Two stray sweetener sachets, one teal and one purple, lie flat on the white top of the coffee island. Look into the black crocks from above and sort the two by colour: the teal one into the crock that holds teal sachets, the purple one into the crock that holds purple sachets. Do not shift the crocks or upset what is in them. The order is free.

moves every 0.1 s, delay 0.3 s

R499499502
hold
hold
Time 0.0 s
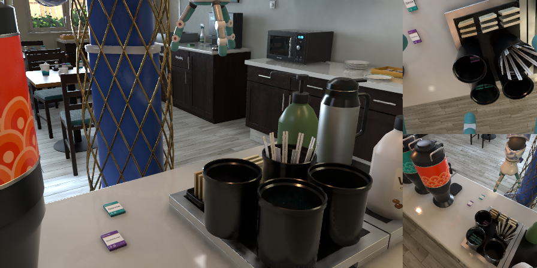C520 R504522459500600500598500480142t500418647i571541647m429541647e452452500

R499499501
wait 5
R499499501t500501500i499500500m501500500
R494500498499504499500t500512500i490494500m510494500
R489502495498508498500
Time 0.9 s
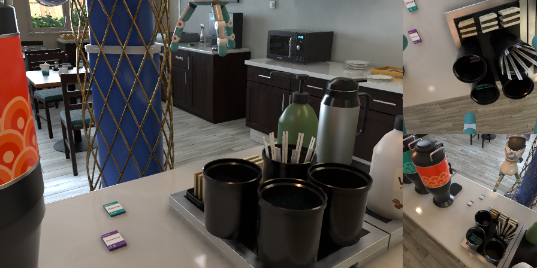C520 R504522459500600500598500480142t500418647i571541647m429541647e453452500

R482504492497512498500t500511499i491495499m509495499
R479504491496514497500t500507499i491495499m509495499
R477505491495517496500t500506500i490495500m510495500
R475508490495520494500t500505500i490494500m510494500
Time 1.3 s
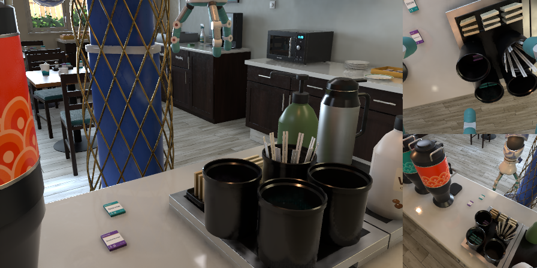C520 R502523457501600499597499474126t500429647i561535647m439535647e450454498

R473508489495523493500t500506500i489494500m511494500e468537500
R471511489495525493500t500507500i490494500m510494500e467532502
R470511488495527492500t500508500i490494500m510494500e468531507
R469514488495528490500t500508500i490494497m510494497
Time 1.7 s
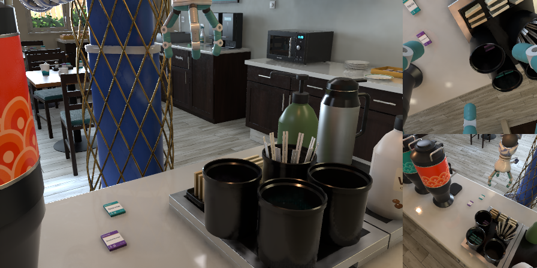C520 R494525453505600492589492455105t500436647i551530647m449530647e440467497

R470513487495528489500t500508500i490494493m510494493
R471515488496527489500t500509500i493496494m507496494
R473514488497526490500t500509500i496497495m504497495
R476513489497523491500t500512494i498499497m502499497e492529520
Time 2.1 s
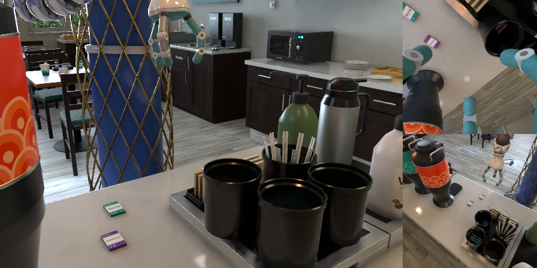C520 R484529448512598483568479429079t500446646i538522645m462522645e429479499

R480512490498519491500t500507496i498499499m502499499e501530521
R483509490498517492500t500502501i496498498m504498498e508528521
R485510491498516492500t500501499i500500499m500500499e511526519
R482512490498518491500t500503498i499499500m501499500e509526519
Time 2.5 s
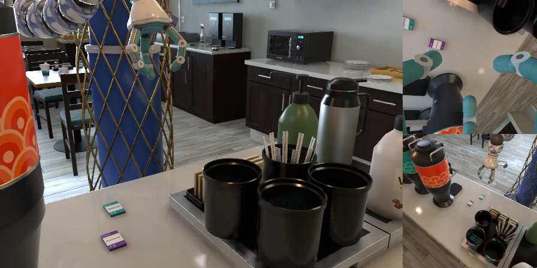C520 R475534444517595474540469414061t500459644i532518639m468518639e422491506

R477516486498523488500t500505496i498499500m502499500e507530519
R472519483498527485500t500502497i501501501m499501501e503532519
R469521481498530483500t500500498
R469521480499530482500t500499498e498536512
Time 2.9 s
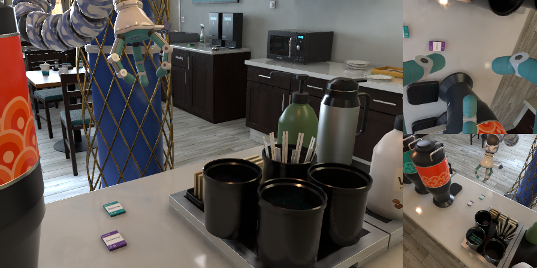C520 R469538440522592468517464408057t500462642i531518638m469518638e425501513

R471519480499528482500t500500499
R474517482499524483500i501500500m499500500
R479513485499519486500
R484509489500513490500e493523496
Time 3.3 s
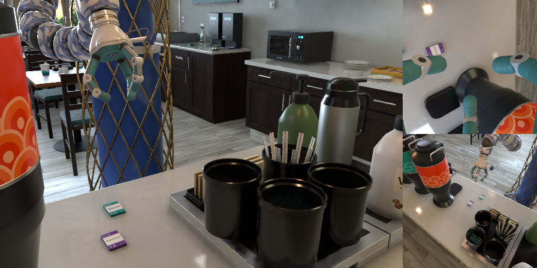C520 R458545432529586458476464410057t500463639i531518639m469518639e425512519

R492506494500507495500
R497502498
hold
R500499501
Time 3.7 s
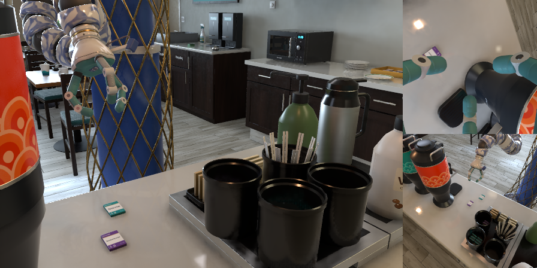C520 R451550427533581452452471418058t500463639i532518639m468518639e422521520

hold
hold
hold
hold
R500498502
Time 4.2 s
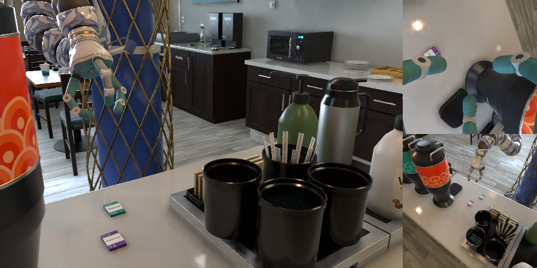C520 R450550426532581451450470418058t500463639i532518639m468518639e422524519

hold
hold
hold
hold
R501502501
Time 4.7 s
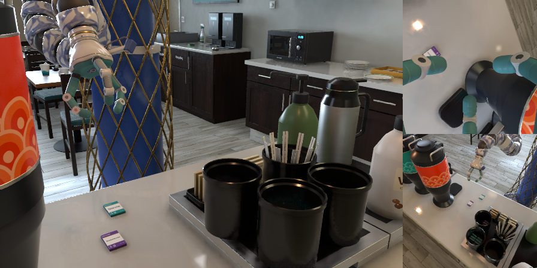C520 R450550426532581451450470418058t500463639i532518639m468518639e422524519

R500507501e500509499
R500513501e500515499
R500518501e500520499
R500522501e500524499
R501527501e499528500
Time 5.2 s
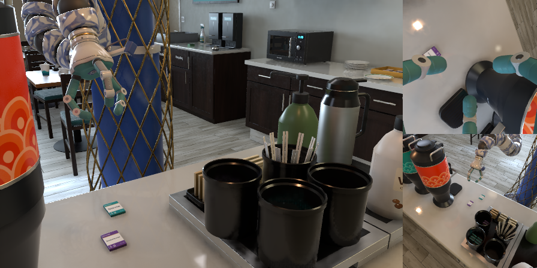C520 R450552426532581451450470418058t500463639i532518639m468518639e422525519

R501532501e499533500
R501536501e499536501
R500536501e499535501
R500532501e499532501
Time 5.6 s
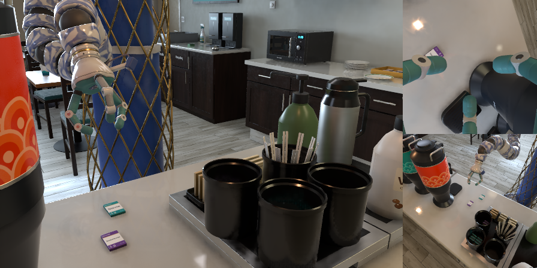C520 R450561426532581451450470418058t500463639i532518639m468518639e422533519

R500528501e499529500
R500526501e500528500
R500526501e500528500
R500526501e500528500
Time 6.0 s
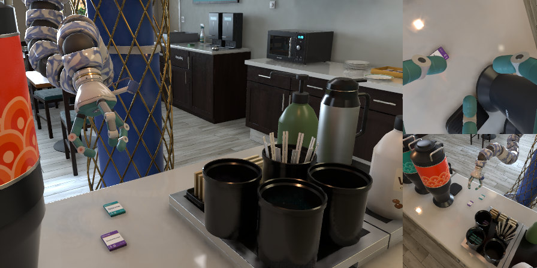C520 R450573426532581451450470418058t500463639i532518639m468518639e422545519

R500527501e500527500
R501528501e500528500
R500528501e500528500
R500528501e500529500
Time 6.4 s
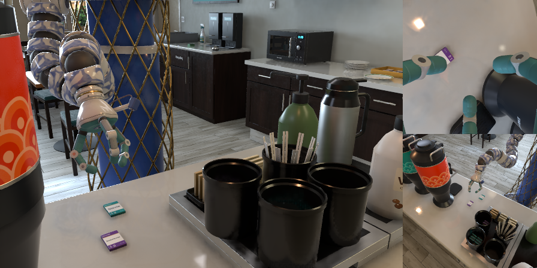C520 R450583426532581451450470418058t500463639i532518639m468518639e422555519

R500526501e500527500
R501527501e499527500
R500526501e500527500
R500528501e499529500
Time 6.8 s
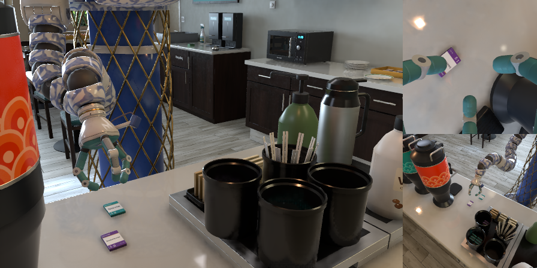C520 R450593426532581451450470418058t500463639i532518639m468518639e421565519

R500526501e500528500
R500525501e500527499
R500522501e500525499
R500518501e500521499
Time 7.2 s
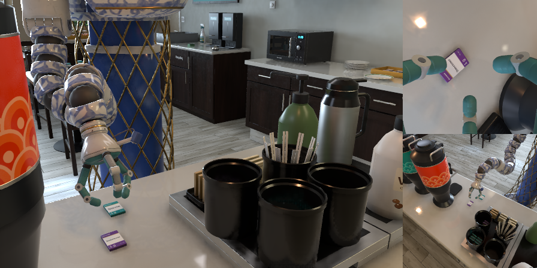C520 R450603426532581451450470418058t500463639i532518639m468518639e422575519

R501512501
hold
hold
hold
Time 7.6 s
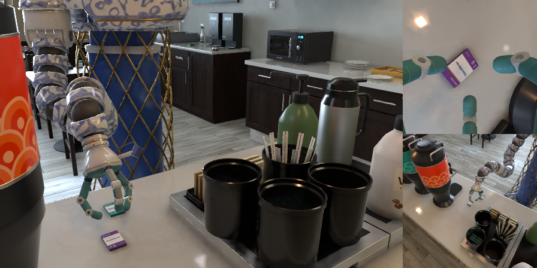C520 R450611426532581451450470418058t500463639i532518639m468518639e422584519

hold
hold
R501503495
R503506488500501499500
R503511482
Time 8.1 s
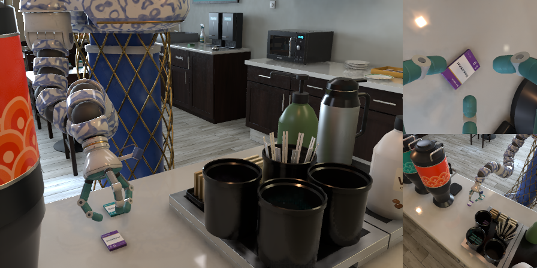C520 R450611426532581451450470418058t500463639i532518639m468518639e422585519

R504516482
R504518487
R503515492
R502510497
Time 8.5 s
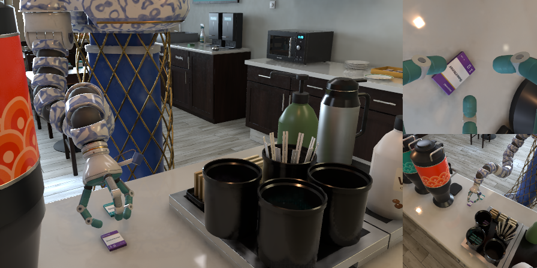C520 R451614421532581451449471419058t500463639i532518639m468518639e420586516

hold
hold
hold
hold
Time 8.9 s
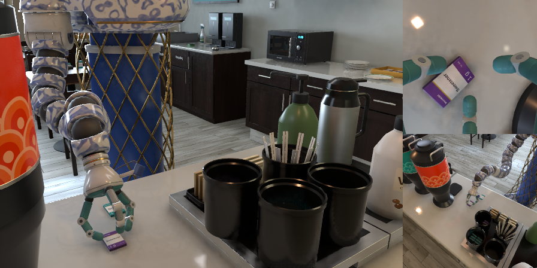C520 R452619418532581451449471419058t500463639i532518639m468518639e417588512

R499504500
R498508499
R498511499
R499510500
R500507501
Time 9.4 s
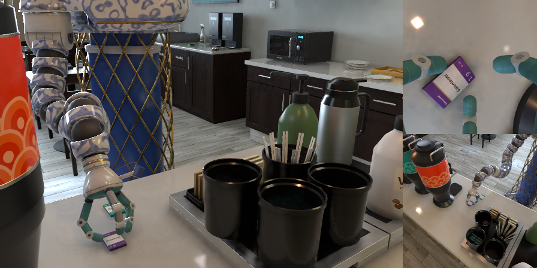C520 R452620418533581451449471419058t500463639i532518639m468518639e417589513

Rt500502498i495497494m505497494
R500503500t500504494i491495494m508495494
R499503500i496498495m504498495
R500502500i497499498m503499498
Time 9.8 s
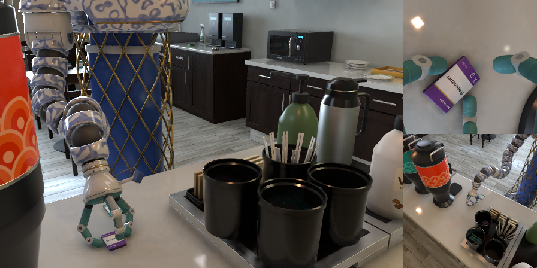C520 R452623418533581451449471419057t500464638i532518639m469519639e416591513

R500501501t500501499i498499499m502499499
R501501501t500501500
R500501501t500503500m500499500
Rt500500502i498499499m502498499
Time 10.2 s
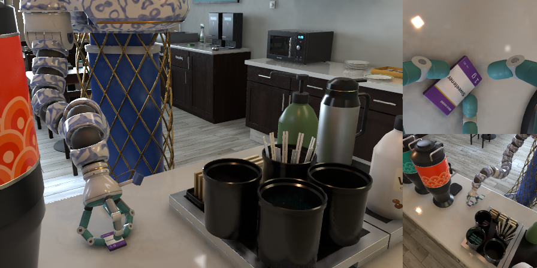C520 R451624418533581451449471419045t500468633i525515633m474515633e416592513

R500500500t500500502i498498499m503498499
R500498500t500501501i497498499m504497499
R500495500t500501499
R501490500t500502498
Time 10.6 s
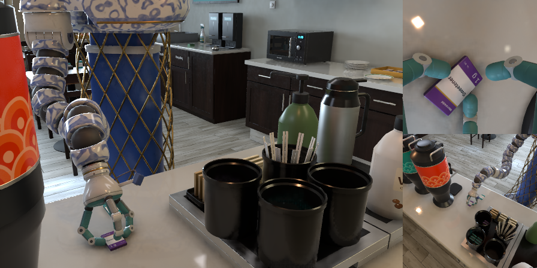C520 R451624418533581451449471419042t500469633i523514632m475515633e416592513

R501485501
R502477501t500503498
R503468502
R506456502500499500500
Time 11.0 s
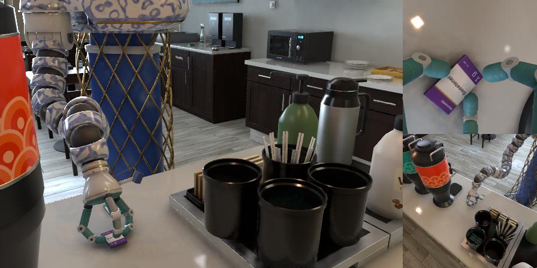C520 R451622418533581451449471419039t500468633i521512632m477514633e416591513

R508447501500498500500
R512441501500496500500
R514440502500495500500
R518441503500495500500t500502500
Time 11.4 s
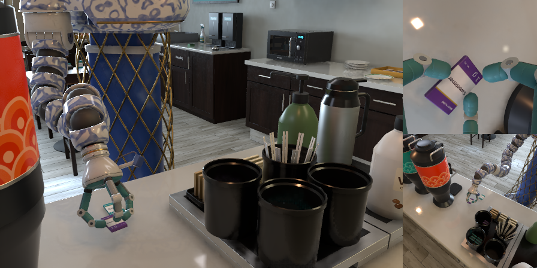C520 R453610418533581451450471419038t500469632i521512631m477514633e417585511

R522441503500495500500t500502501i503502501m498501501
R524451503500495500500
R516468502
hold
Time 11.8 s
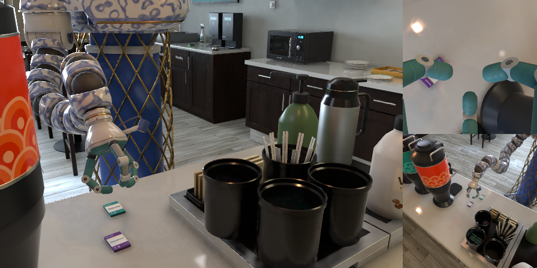C520 R458590418535581453454471416035t500472632i521512631m479512632e417570506

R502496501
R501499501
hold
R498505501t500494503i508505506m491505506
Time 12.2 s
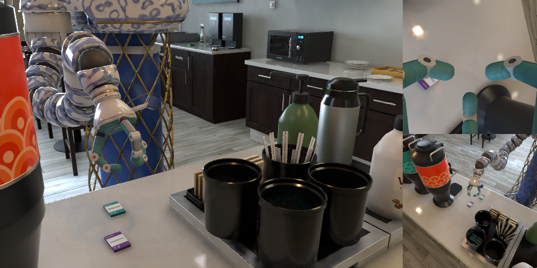C520 R463579419537581454457471414038t500473632i524514632m477513633e416560501

R493514500500501500500t500490506
R488527499500503500500i507504505
R484539498500504501500t500495503
R484550498500504501500
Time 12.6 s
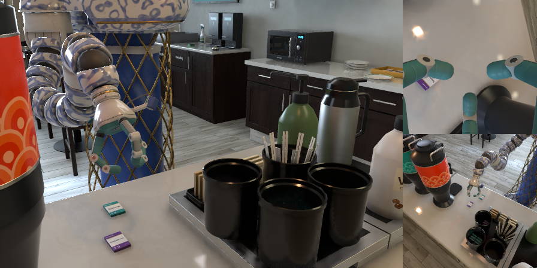C520 R463580419537581454457471414045t500470634i527516635m474515636e416560501

R485558498500504501500
R488558499500505500500
R492556500500505500500
R495548500
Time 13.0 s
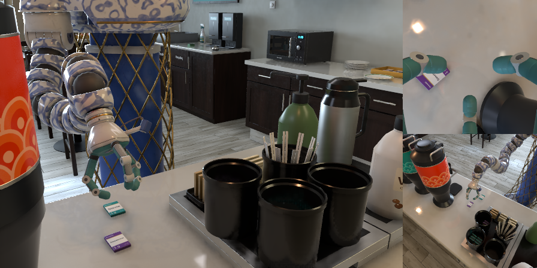C520 R458595418535581453454471416057t500463638i531518638m469518639e417570505

R497539501
R499526501
R500512501
hold
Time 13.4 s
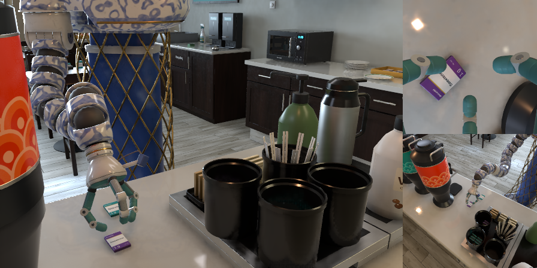C520 R455614417533581451450471418057t500463638i532518638m469518639e417584509

hold
hold
R499504500500498500500
R498508499500497500500
R498510499500497500500
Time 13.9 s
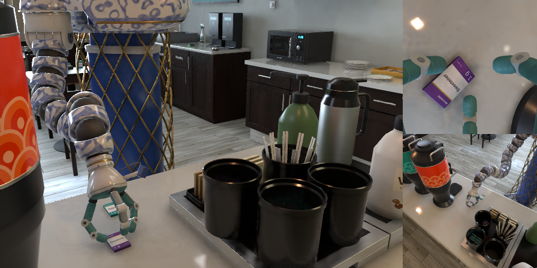C520 R454619417532581451450471419057t500463638i532518638m469518639e417588511

R499509500
R500506501
R501504501t500502498i495497494m504497494
R501502501t500505494i492495494m508495494
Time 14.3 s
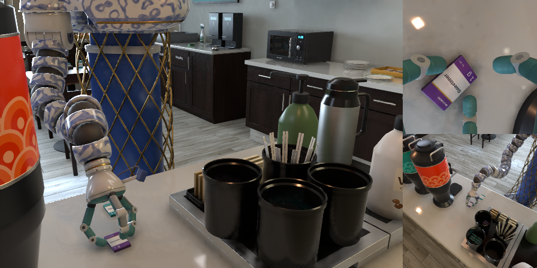C520 R454622417534581452452471417057t500463638i532518638m469518639e415590510

R500503501t500505495i497498495m503498495
Ri497498498m503499498
R500502501i498499499m502499499
Rt500501500m503499500
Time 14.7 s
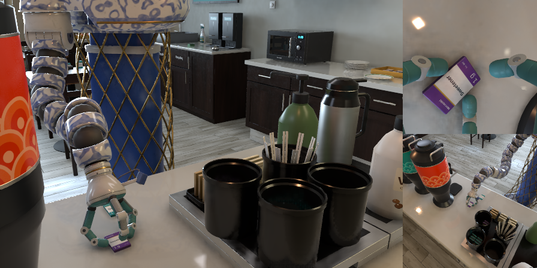C520 R454623417534581452452471417047t500466635i526515634m474515634e415591510

R501502501t500502500i498499500
Rt500499501i499499499m502499499
R501500501t500500501i498499499m502498498
R500497501i497498499m503496498
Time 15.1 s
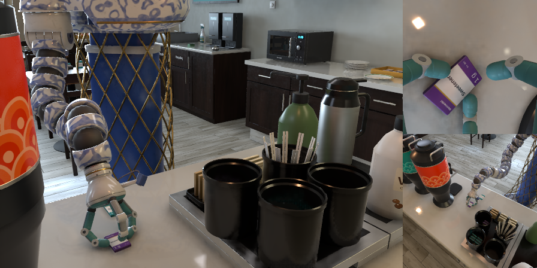C520 R454624417534581452452471417043t500468633i524514632m476515633e415591510

R500494501t500501500m502497499
R500490501t500502499
R501485501t500503498
R502476501
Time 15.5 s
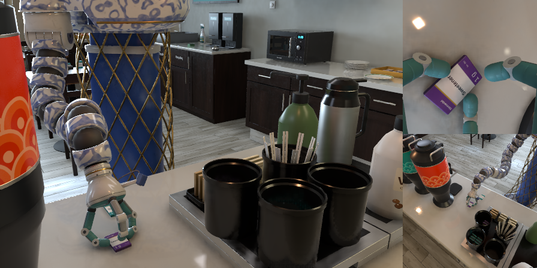C520 R454624417534581452452471417040t500468634i522513631m477514632e415591510

R503467501
R505456501500499500500
R508448501499498500500
R511443501500496500500
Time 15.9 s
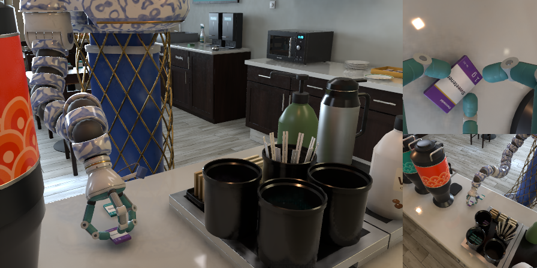C520 R454618417534581452452471417039t500469633i521512631m477514632e416589510

R513442503500496500500
R515441502500496500500
R521443504500496500500
R526445504500495500500
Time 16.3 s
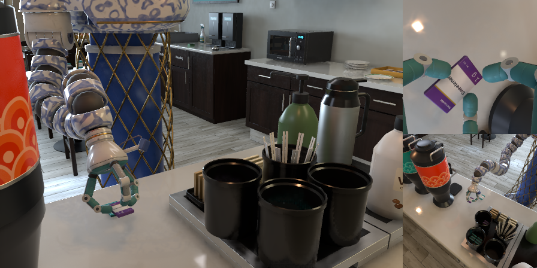C520 R457600417535581453455471416038t500469633i521512631m477514632e417578506

R531449505500495500500m501497499
R537453505500495500500
R543459506500496500500
R549468507500496500500
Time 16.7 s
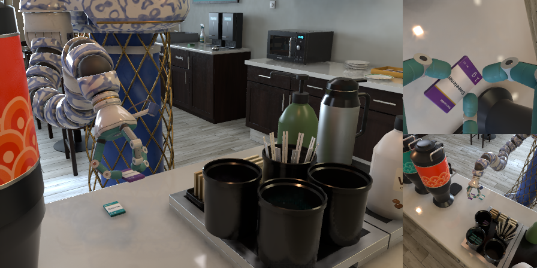C520 R465581418537581455459470414038t500469633i521512631m477514632e416562500

R553475507500496499500
R555486508500495499500
R554491507500495499500
R548498507500496499500
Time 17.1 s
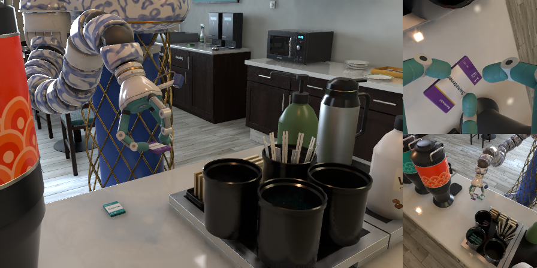C520 R480567420539581457464470412038t500469633i521512631m476513632e417546494

R538500505500497499500
R524500504
R511500502499499499500
R503500502
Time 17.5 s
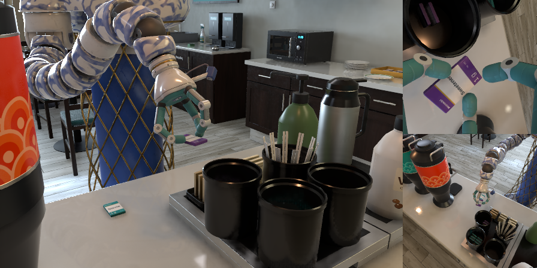C520 R498564422541582459468471410038t500469633i521512631m476513632e424535491

hold
hold
R510502502500497500500
R520505502500493500500
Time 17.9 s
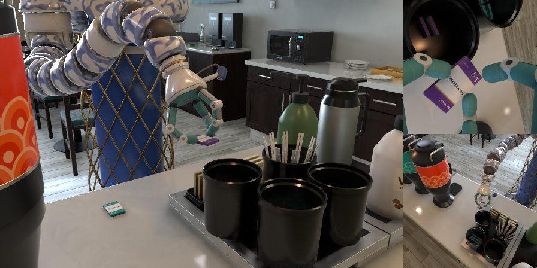C520 R503564422542581459469471410038t500469633i521512631m476513632e427533491

R531510504500490501500
R534514504500488501500
R533517504500488500500
R530520504501489500500e522499497
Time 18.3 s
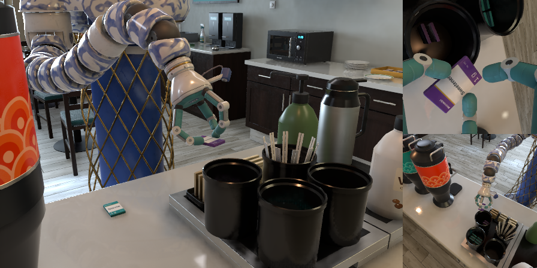C520 R507565423544581461474471408038t500469633i521512631m476513632e428532490

R523521503501493500500e522515499
R515521503500496500500
R507516502e511523502
R501515502
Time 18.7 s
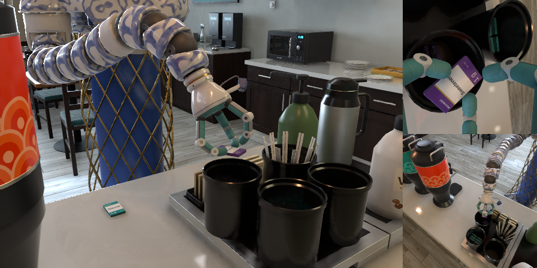C520 R519572424548582469487472405038t500469633i521512631m476513632e434526488

R500512502
R500507501m501498500
Rt500501500m501499500
Rt500499501i501500500m499500500
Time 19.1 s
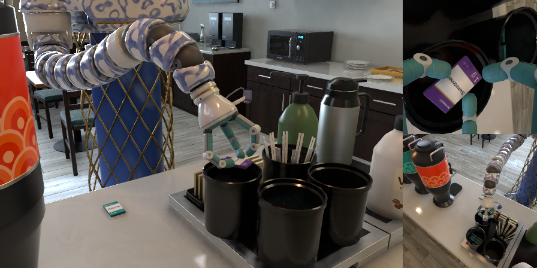C520 R521579424549582470489472405038t500469633i521512631m476513632e439534489

Rt500497504i503502500m497502500
hold
Rt500499500i506504502m496503501
Rt500501498i505503502
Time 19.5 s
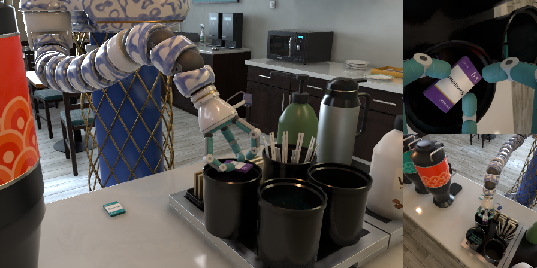C520 R522580424549582470489471405039t500469633i521512631m476513633e439536489

hold
Rt500500499i503501501
R500493501
R499486502t500498502i504503505m496502505
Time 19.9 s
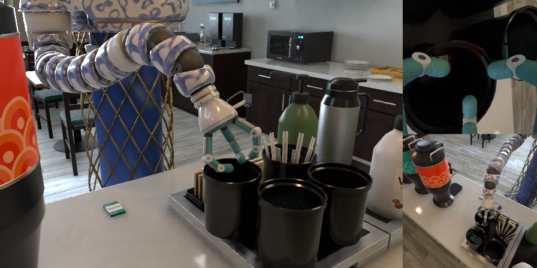C520 R522580424549582469489471405047t500467634i527515633m472516633e439536489

R491481505t500497504i504503505
R482480508m497502504
R474484511t500498502
R469491513499502500500e481524506
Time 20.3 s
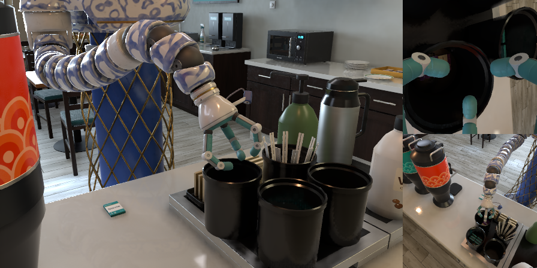C520 R521577424549582470489471405052t500467635i530517636m470517636e439535489

R466496514499503499500e477525511
R465499515499504499500e481527516
R465500515499505498500t500499501e488530520
R467504514498505498500
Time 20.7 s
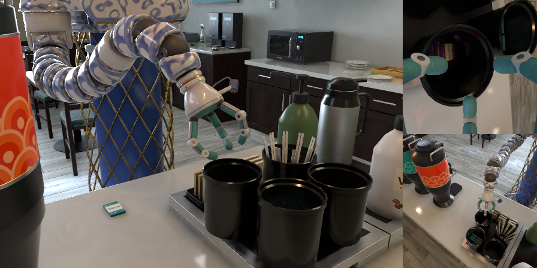C520 R513573428549581468487470405057t500464638i532519638m468519638e434541491

R467506514498505498500
R468508514498505499500
R465509515498506499500
R464512516498506499500e507526541
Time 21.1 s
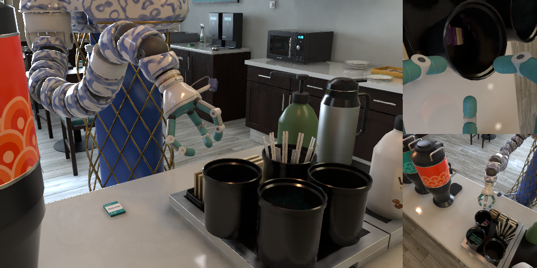C520 R501573433550579464482469407058t500463639i532519638m468519638e430552498

R461515517498507498500e507524545
R458518518498508498500e509523547
R456521519497508498500e510520550
R454524520497508498500
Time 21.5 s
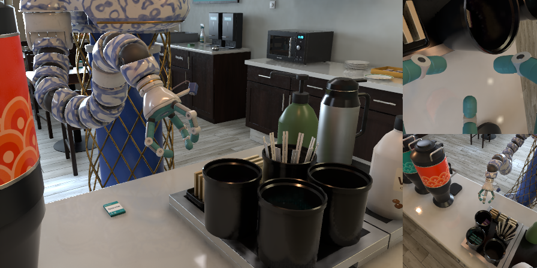C520 R488576437549576458474467409058t500463639i532519638m468519638e432563511

R452529521497509498500
R450533522496510498500
R450537522496510498500e500532546
R452540521496510497500e497530548
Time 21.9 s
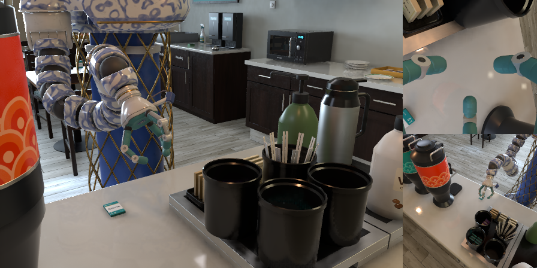C520 R473583444549572451465465413058t500463639i532519638m468519638e434571528

R454544520496510497500e493533546
R460548518497510498500e491535541
R466549515497508499500
R476548512498505500500
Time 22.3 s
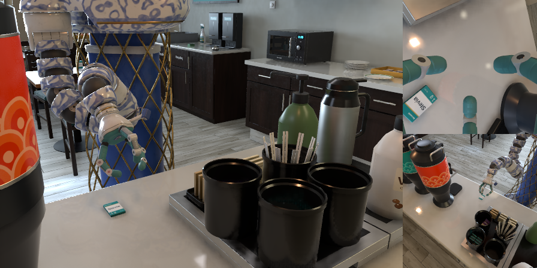C520 R455596451546567442453463420058t500463639i532519638m468519638e434582544

R484540507
R492528504e490524510
R498514502e494515503
hold
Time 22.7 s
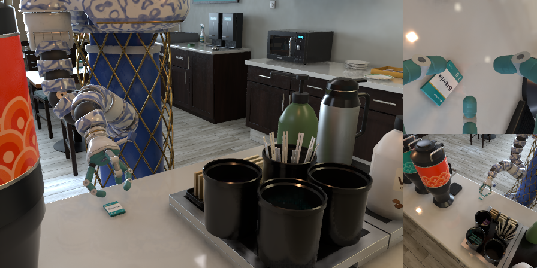C520 R444613455543564437446462425058t500463639i532519638m468519638e430594557

hold
hold
R499504499500501500500
R498509497
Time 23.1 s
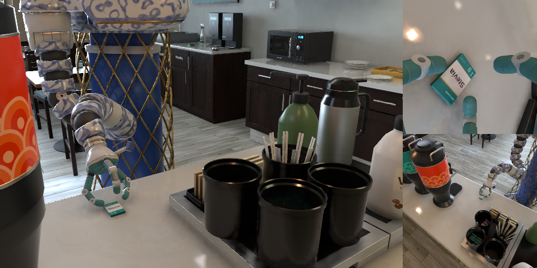C520 R443618456542564436446462425058t500463639i532519638m468519638e428600559

R498511497
R498510498
R500506500
R500503500t500502498i495497494m505497494
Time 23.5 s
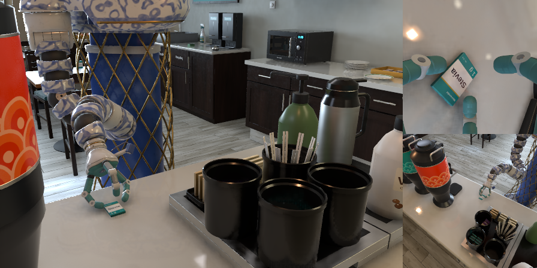C520 R442620455542564436445462426058t500463639i532519638m468519638e427601560

R500503500t500504494
R500503500
R500502500i496498499m504498499
R501502501t500501499i496498500m503498500
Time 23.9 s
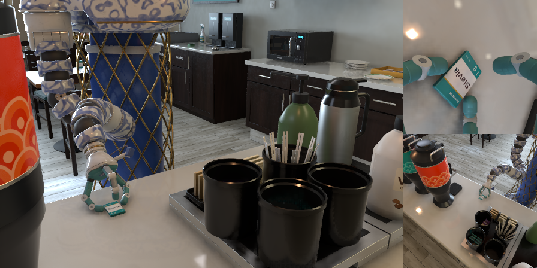C520 R442622455542564436445462426052t500465637i530517636m471517636e427602560

R501502500t500501500
R501503500t500502500
Rt500498503i499499499m502498499
R502503499t500498503i498498499m504496498
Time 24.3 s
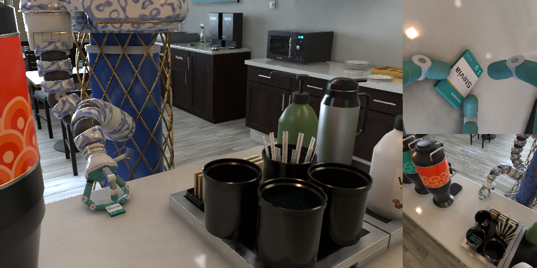C520 R442623455542564436445462426043t500469632i525515633m475515633e426603560

R502501499t500498502i497498499
R502498499t500501499i495497499m506495498
R502493499t500502498
R502487499
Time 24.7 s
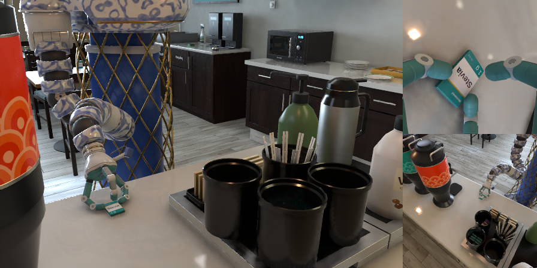C520 R441623455543565437445463425040t500470633i523513632m476515633e426602559

R503476498i499500500m502497499
R506466497
R510455495
R515447492500499500500
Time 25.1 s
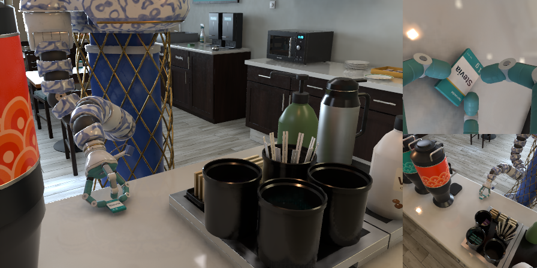C520 R442620455542565436445462425036t500469633i519511631m479514633e427601559

R519442488500498500500e516458477
R523442485500497500500m501496499
R529444483
R533448480500497500500
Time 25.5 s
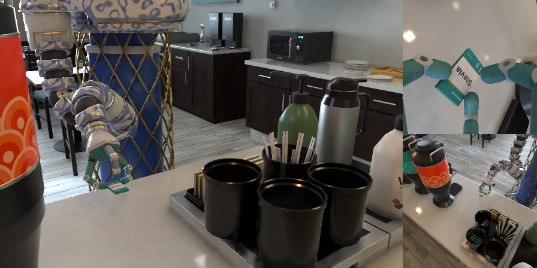C520 R446604452542564436445462426036t500470632i518511631m479514633e430594554

R537453478499497499500
R540457475499497499500
R544463473499497499500
R548468472499497499500e496483457
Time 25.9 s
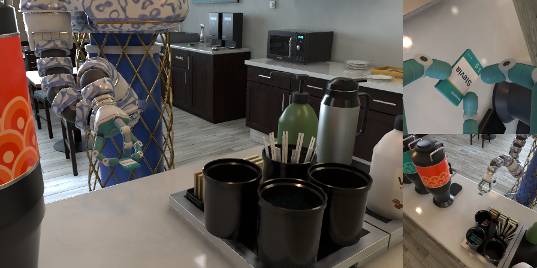C520 R456585446543565438448462424036t500470632i518511631m478514633e435579544

R549472470499497499500e493486453
R550478470500496499500e491489450
R551483469e492487447
R553488469500496499500e495488447
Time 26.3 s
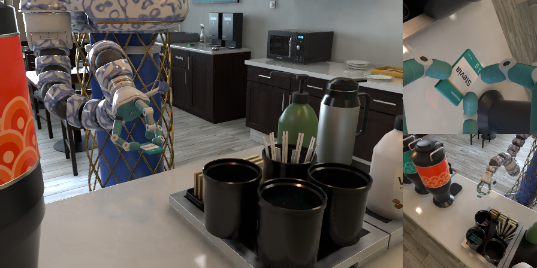C520 R472572436545565439450461423036t500470632i518511631m478514633e436569531

R554490468499496498500e499486448
R554493468499496498500e503482453
R552494469e509478460
R549497471500497499500e514474467
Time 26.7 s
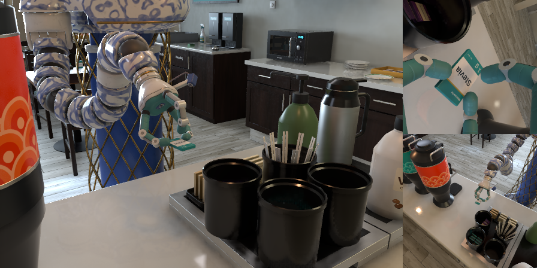C520 R490566424547565440453461421036t500470632i518511631m478514633e434564513

R544498474500497498500e516475474
R537498477e515474481
R533500481499498498500
R529500483499498499500e517472493
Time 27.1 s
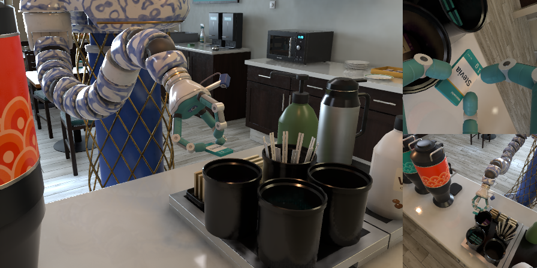C520 R508564412549565442455461419036t500470632i518511631m478514633e437555498

R525502488
R520499490
R517501491500499499500
R514500493e510472500
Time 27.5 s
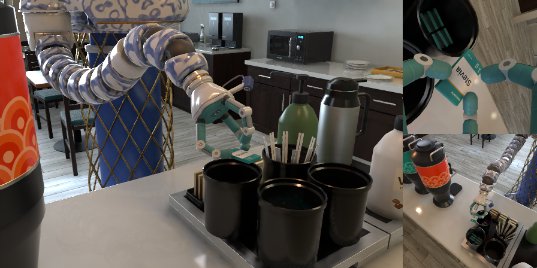C520 R520564405551565443457462418036t500470632i518511631m478514633e442545492

hold
hold
R501500501499500500500
hold
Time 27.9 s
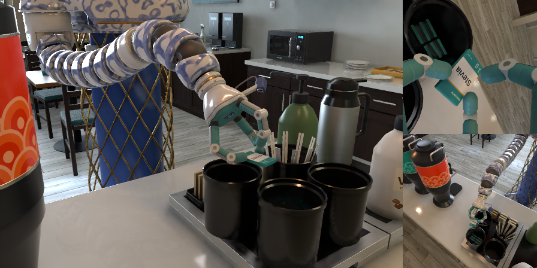C520 R526565401552565444458462418036t500470632i518511631m478514633e446534491

R500498501
R503499501498500498500
R510501499495500495500
R519505498491500492500
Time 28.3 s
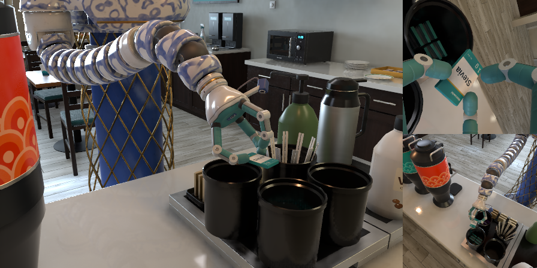C520 R526565401551564443458462418036t500470632i518511631m478514633e448532491

R525507498488500489500
R527511499487500488500
R528514498487500488500
R525514498488500489500
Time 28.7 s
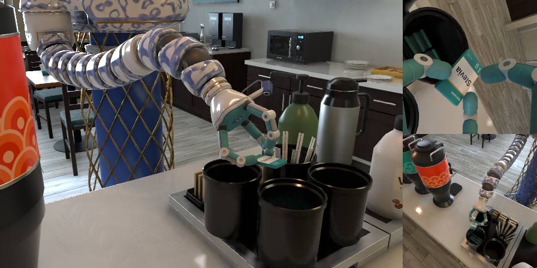C520 R531565400555557439455459421036t500470632i518511631m478514633e449537492

R519515499
R512515500
R506514501
R502512502
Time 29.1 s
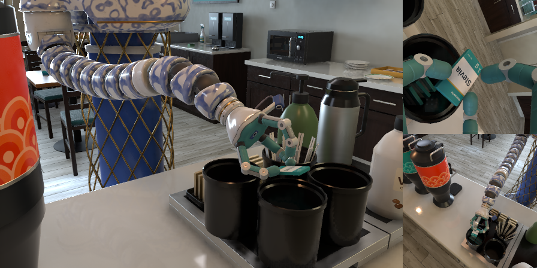C520 R540570398562540432449454427036t500470632i518511631m478514633e452549495

R500508502
R499504501t500501499m501498499
Rt500501500m500499500
Rt500498502i502501500m498501500
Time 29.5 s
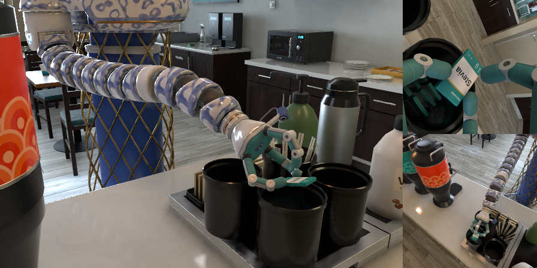C520 R543575398562538432449454428036t500470632i518511631m478514633e454550496

Rt500496505i504502500m496502500
hold
Rt500499500i508504502m495503501
Rt500502497i507504502
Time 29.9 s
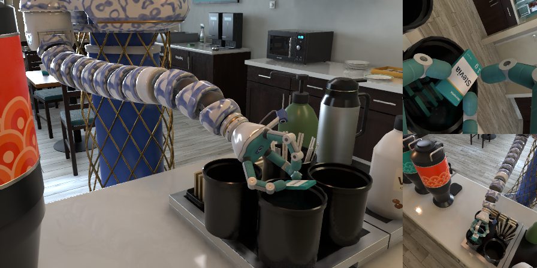C520 R543576398562538432449454428037t500469633i519511631m477514633e454551496

Rt500501497
Ri503502501m499500500
hold
R500496502
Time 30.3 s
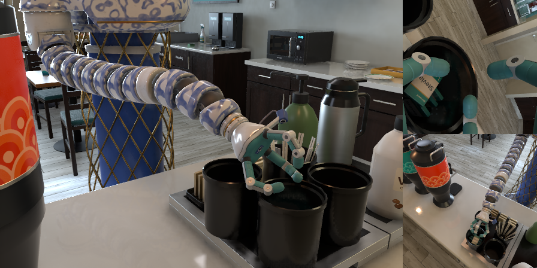C520 R543576398562538432449454428048t500468634i527515633m472517634e454551496

R500490502
R498483503t500498505i508505511m492505511
R494477505t500491512i507504511m493504511e499505504
R491475507i507504510m493504510e499509506
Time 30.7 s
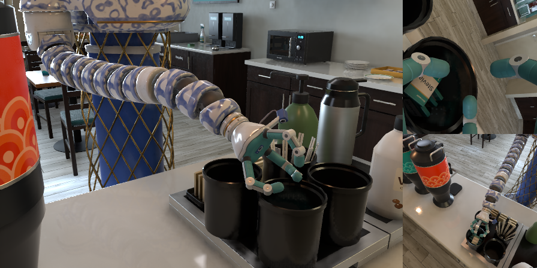C520 R543575398562538432449454428049t500467634i528516633m472516634e454551496

R487475510t500494506e497512509
R481476515502500502500e496509510
R475477520504500505500e493504511
R471477525506500506500t500498500e492498512
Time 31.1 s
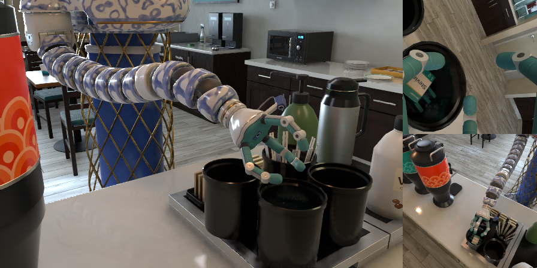C520 R541567400562538432449454428067t500459645i536521645m464521645e453552497

R465478529508500508500
R460480532510500509500
R455481535511500510500
R454483537512500511500
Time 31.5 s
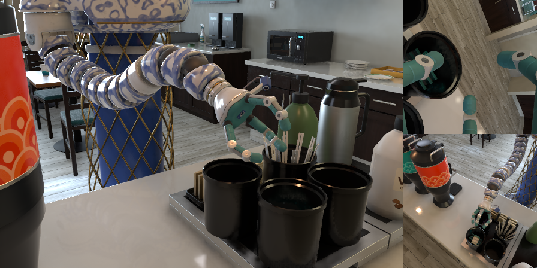C520 R532560407561544434451455425069t500458645i537522646m463521646e451555501

R457486534511500511500
R464489528510500509500
R475493518507501506500
R487498509
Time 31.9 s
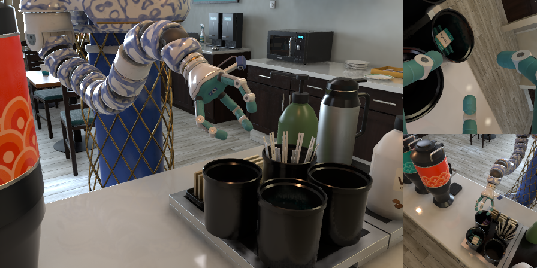C520 R517554419555559440456459420069t500457645i537522646m463521646e445553502

hold
R499500501501500501500
hold
hold
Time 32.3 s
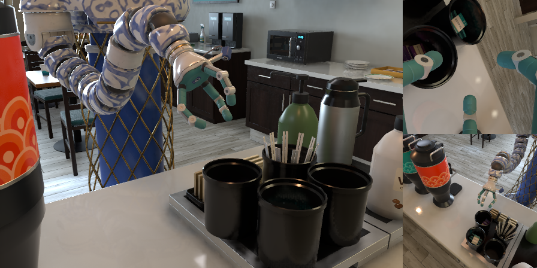C520 R509552425550566444458462417069t500457645i537522646m463521646e441549502

hold
hold
hold
hold
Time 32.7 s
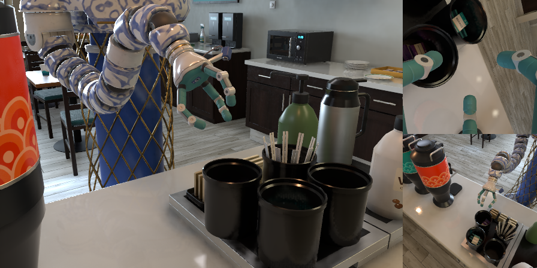C520 R509552425550567445459463417069t500457645i537522646m463521646e441549502

hold
hold
hold
hold
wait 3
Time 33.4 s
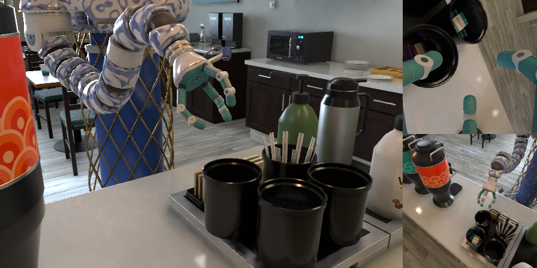C520 R509552425550567445459463417069t500457645i537522646m463521646e441549502

hold
hold
hold
hold
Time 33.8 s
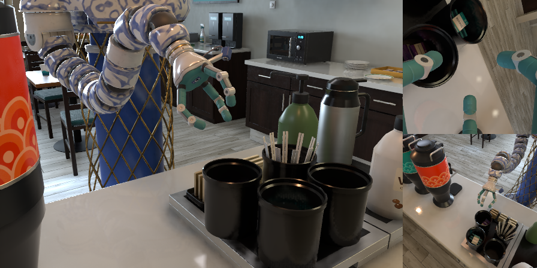C520 R509552425550567445459463417069t500457645i537522646m463521646e441549502

done
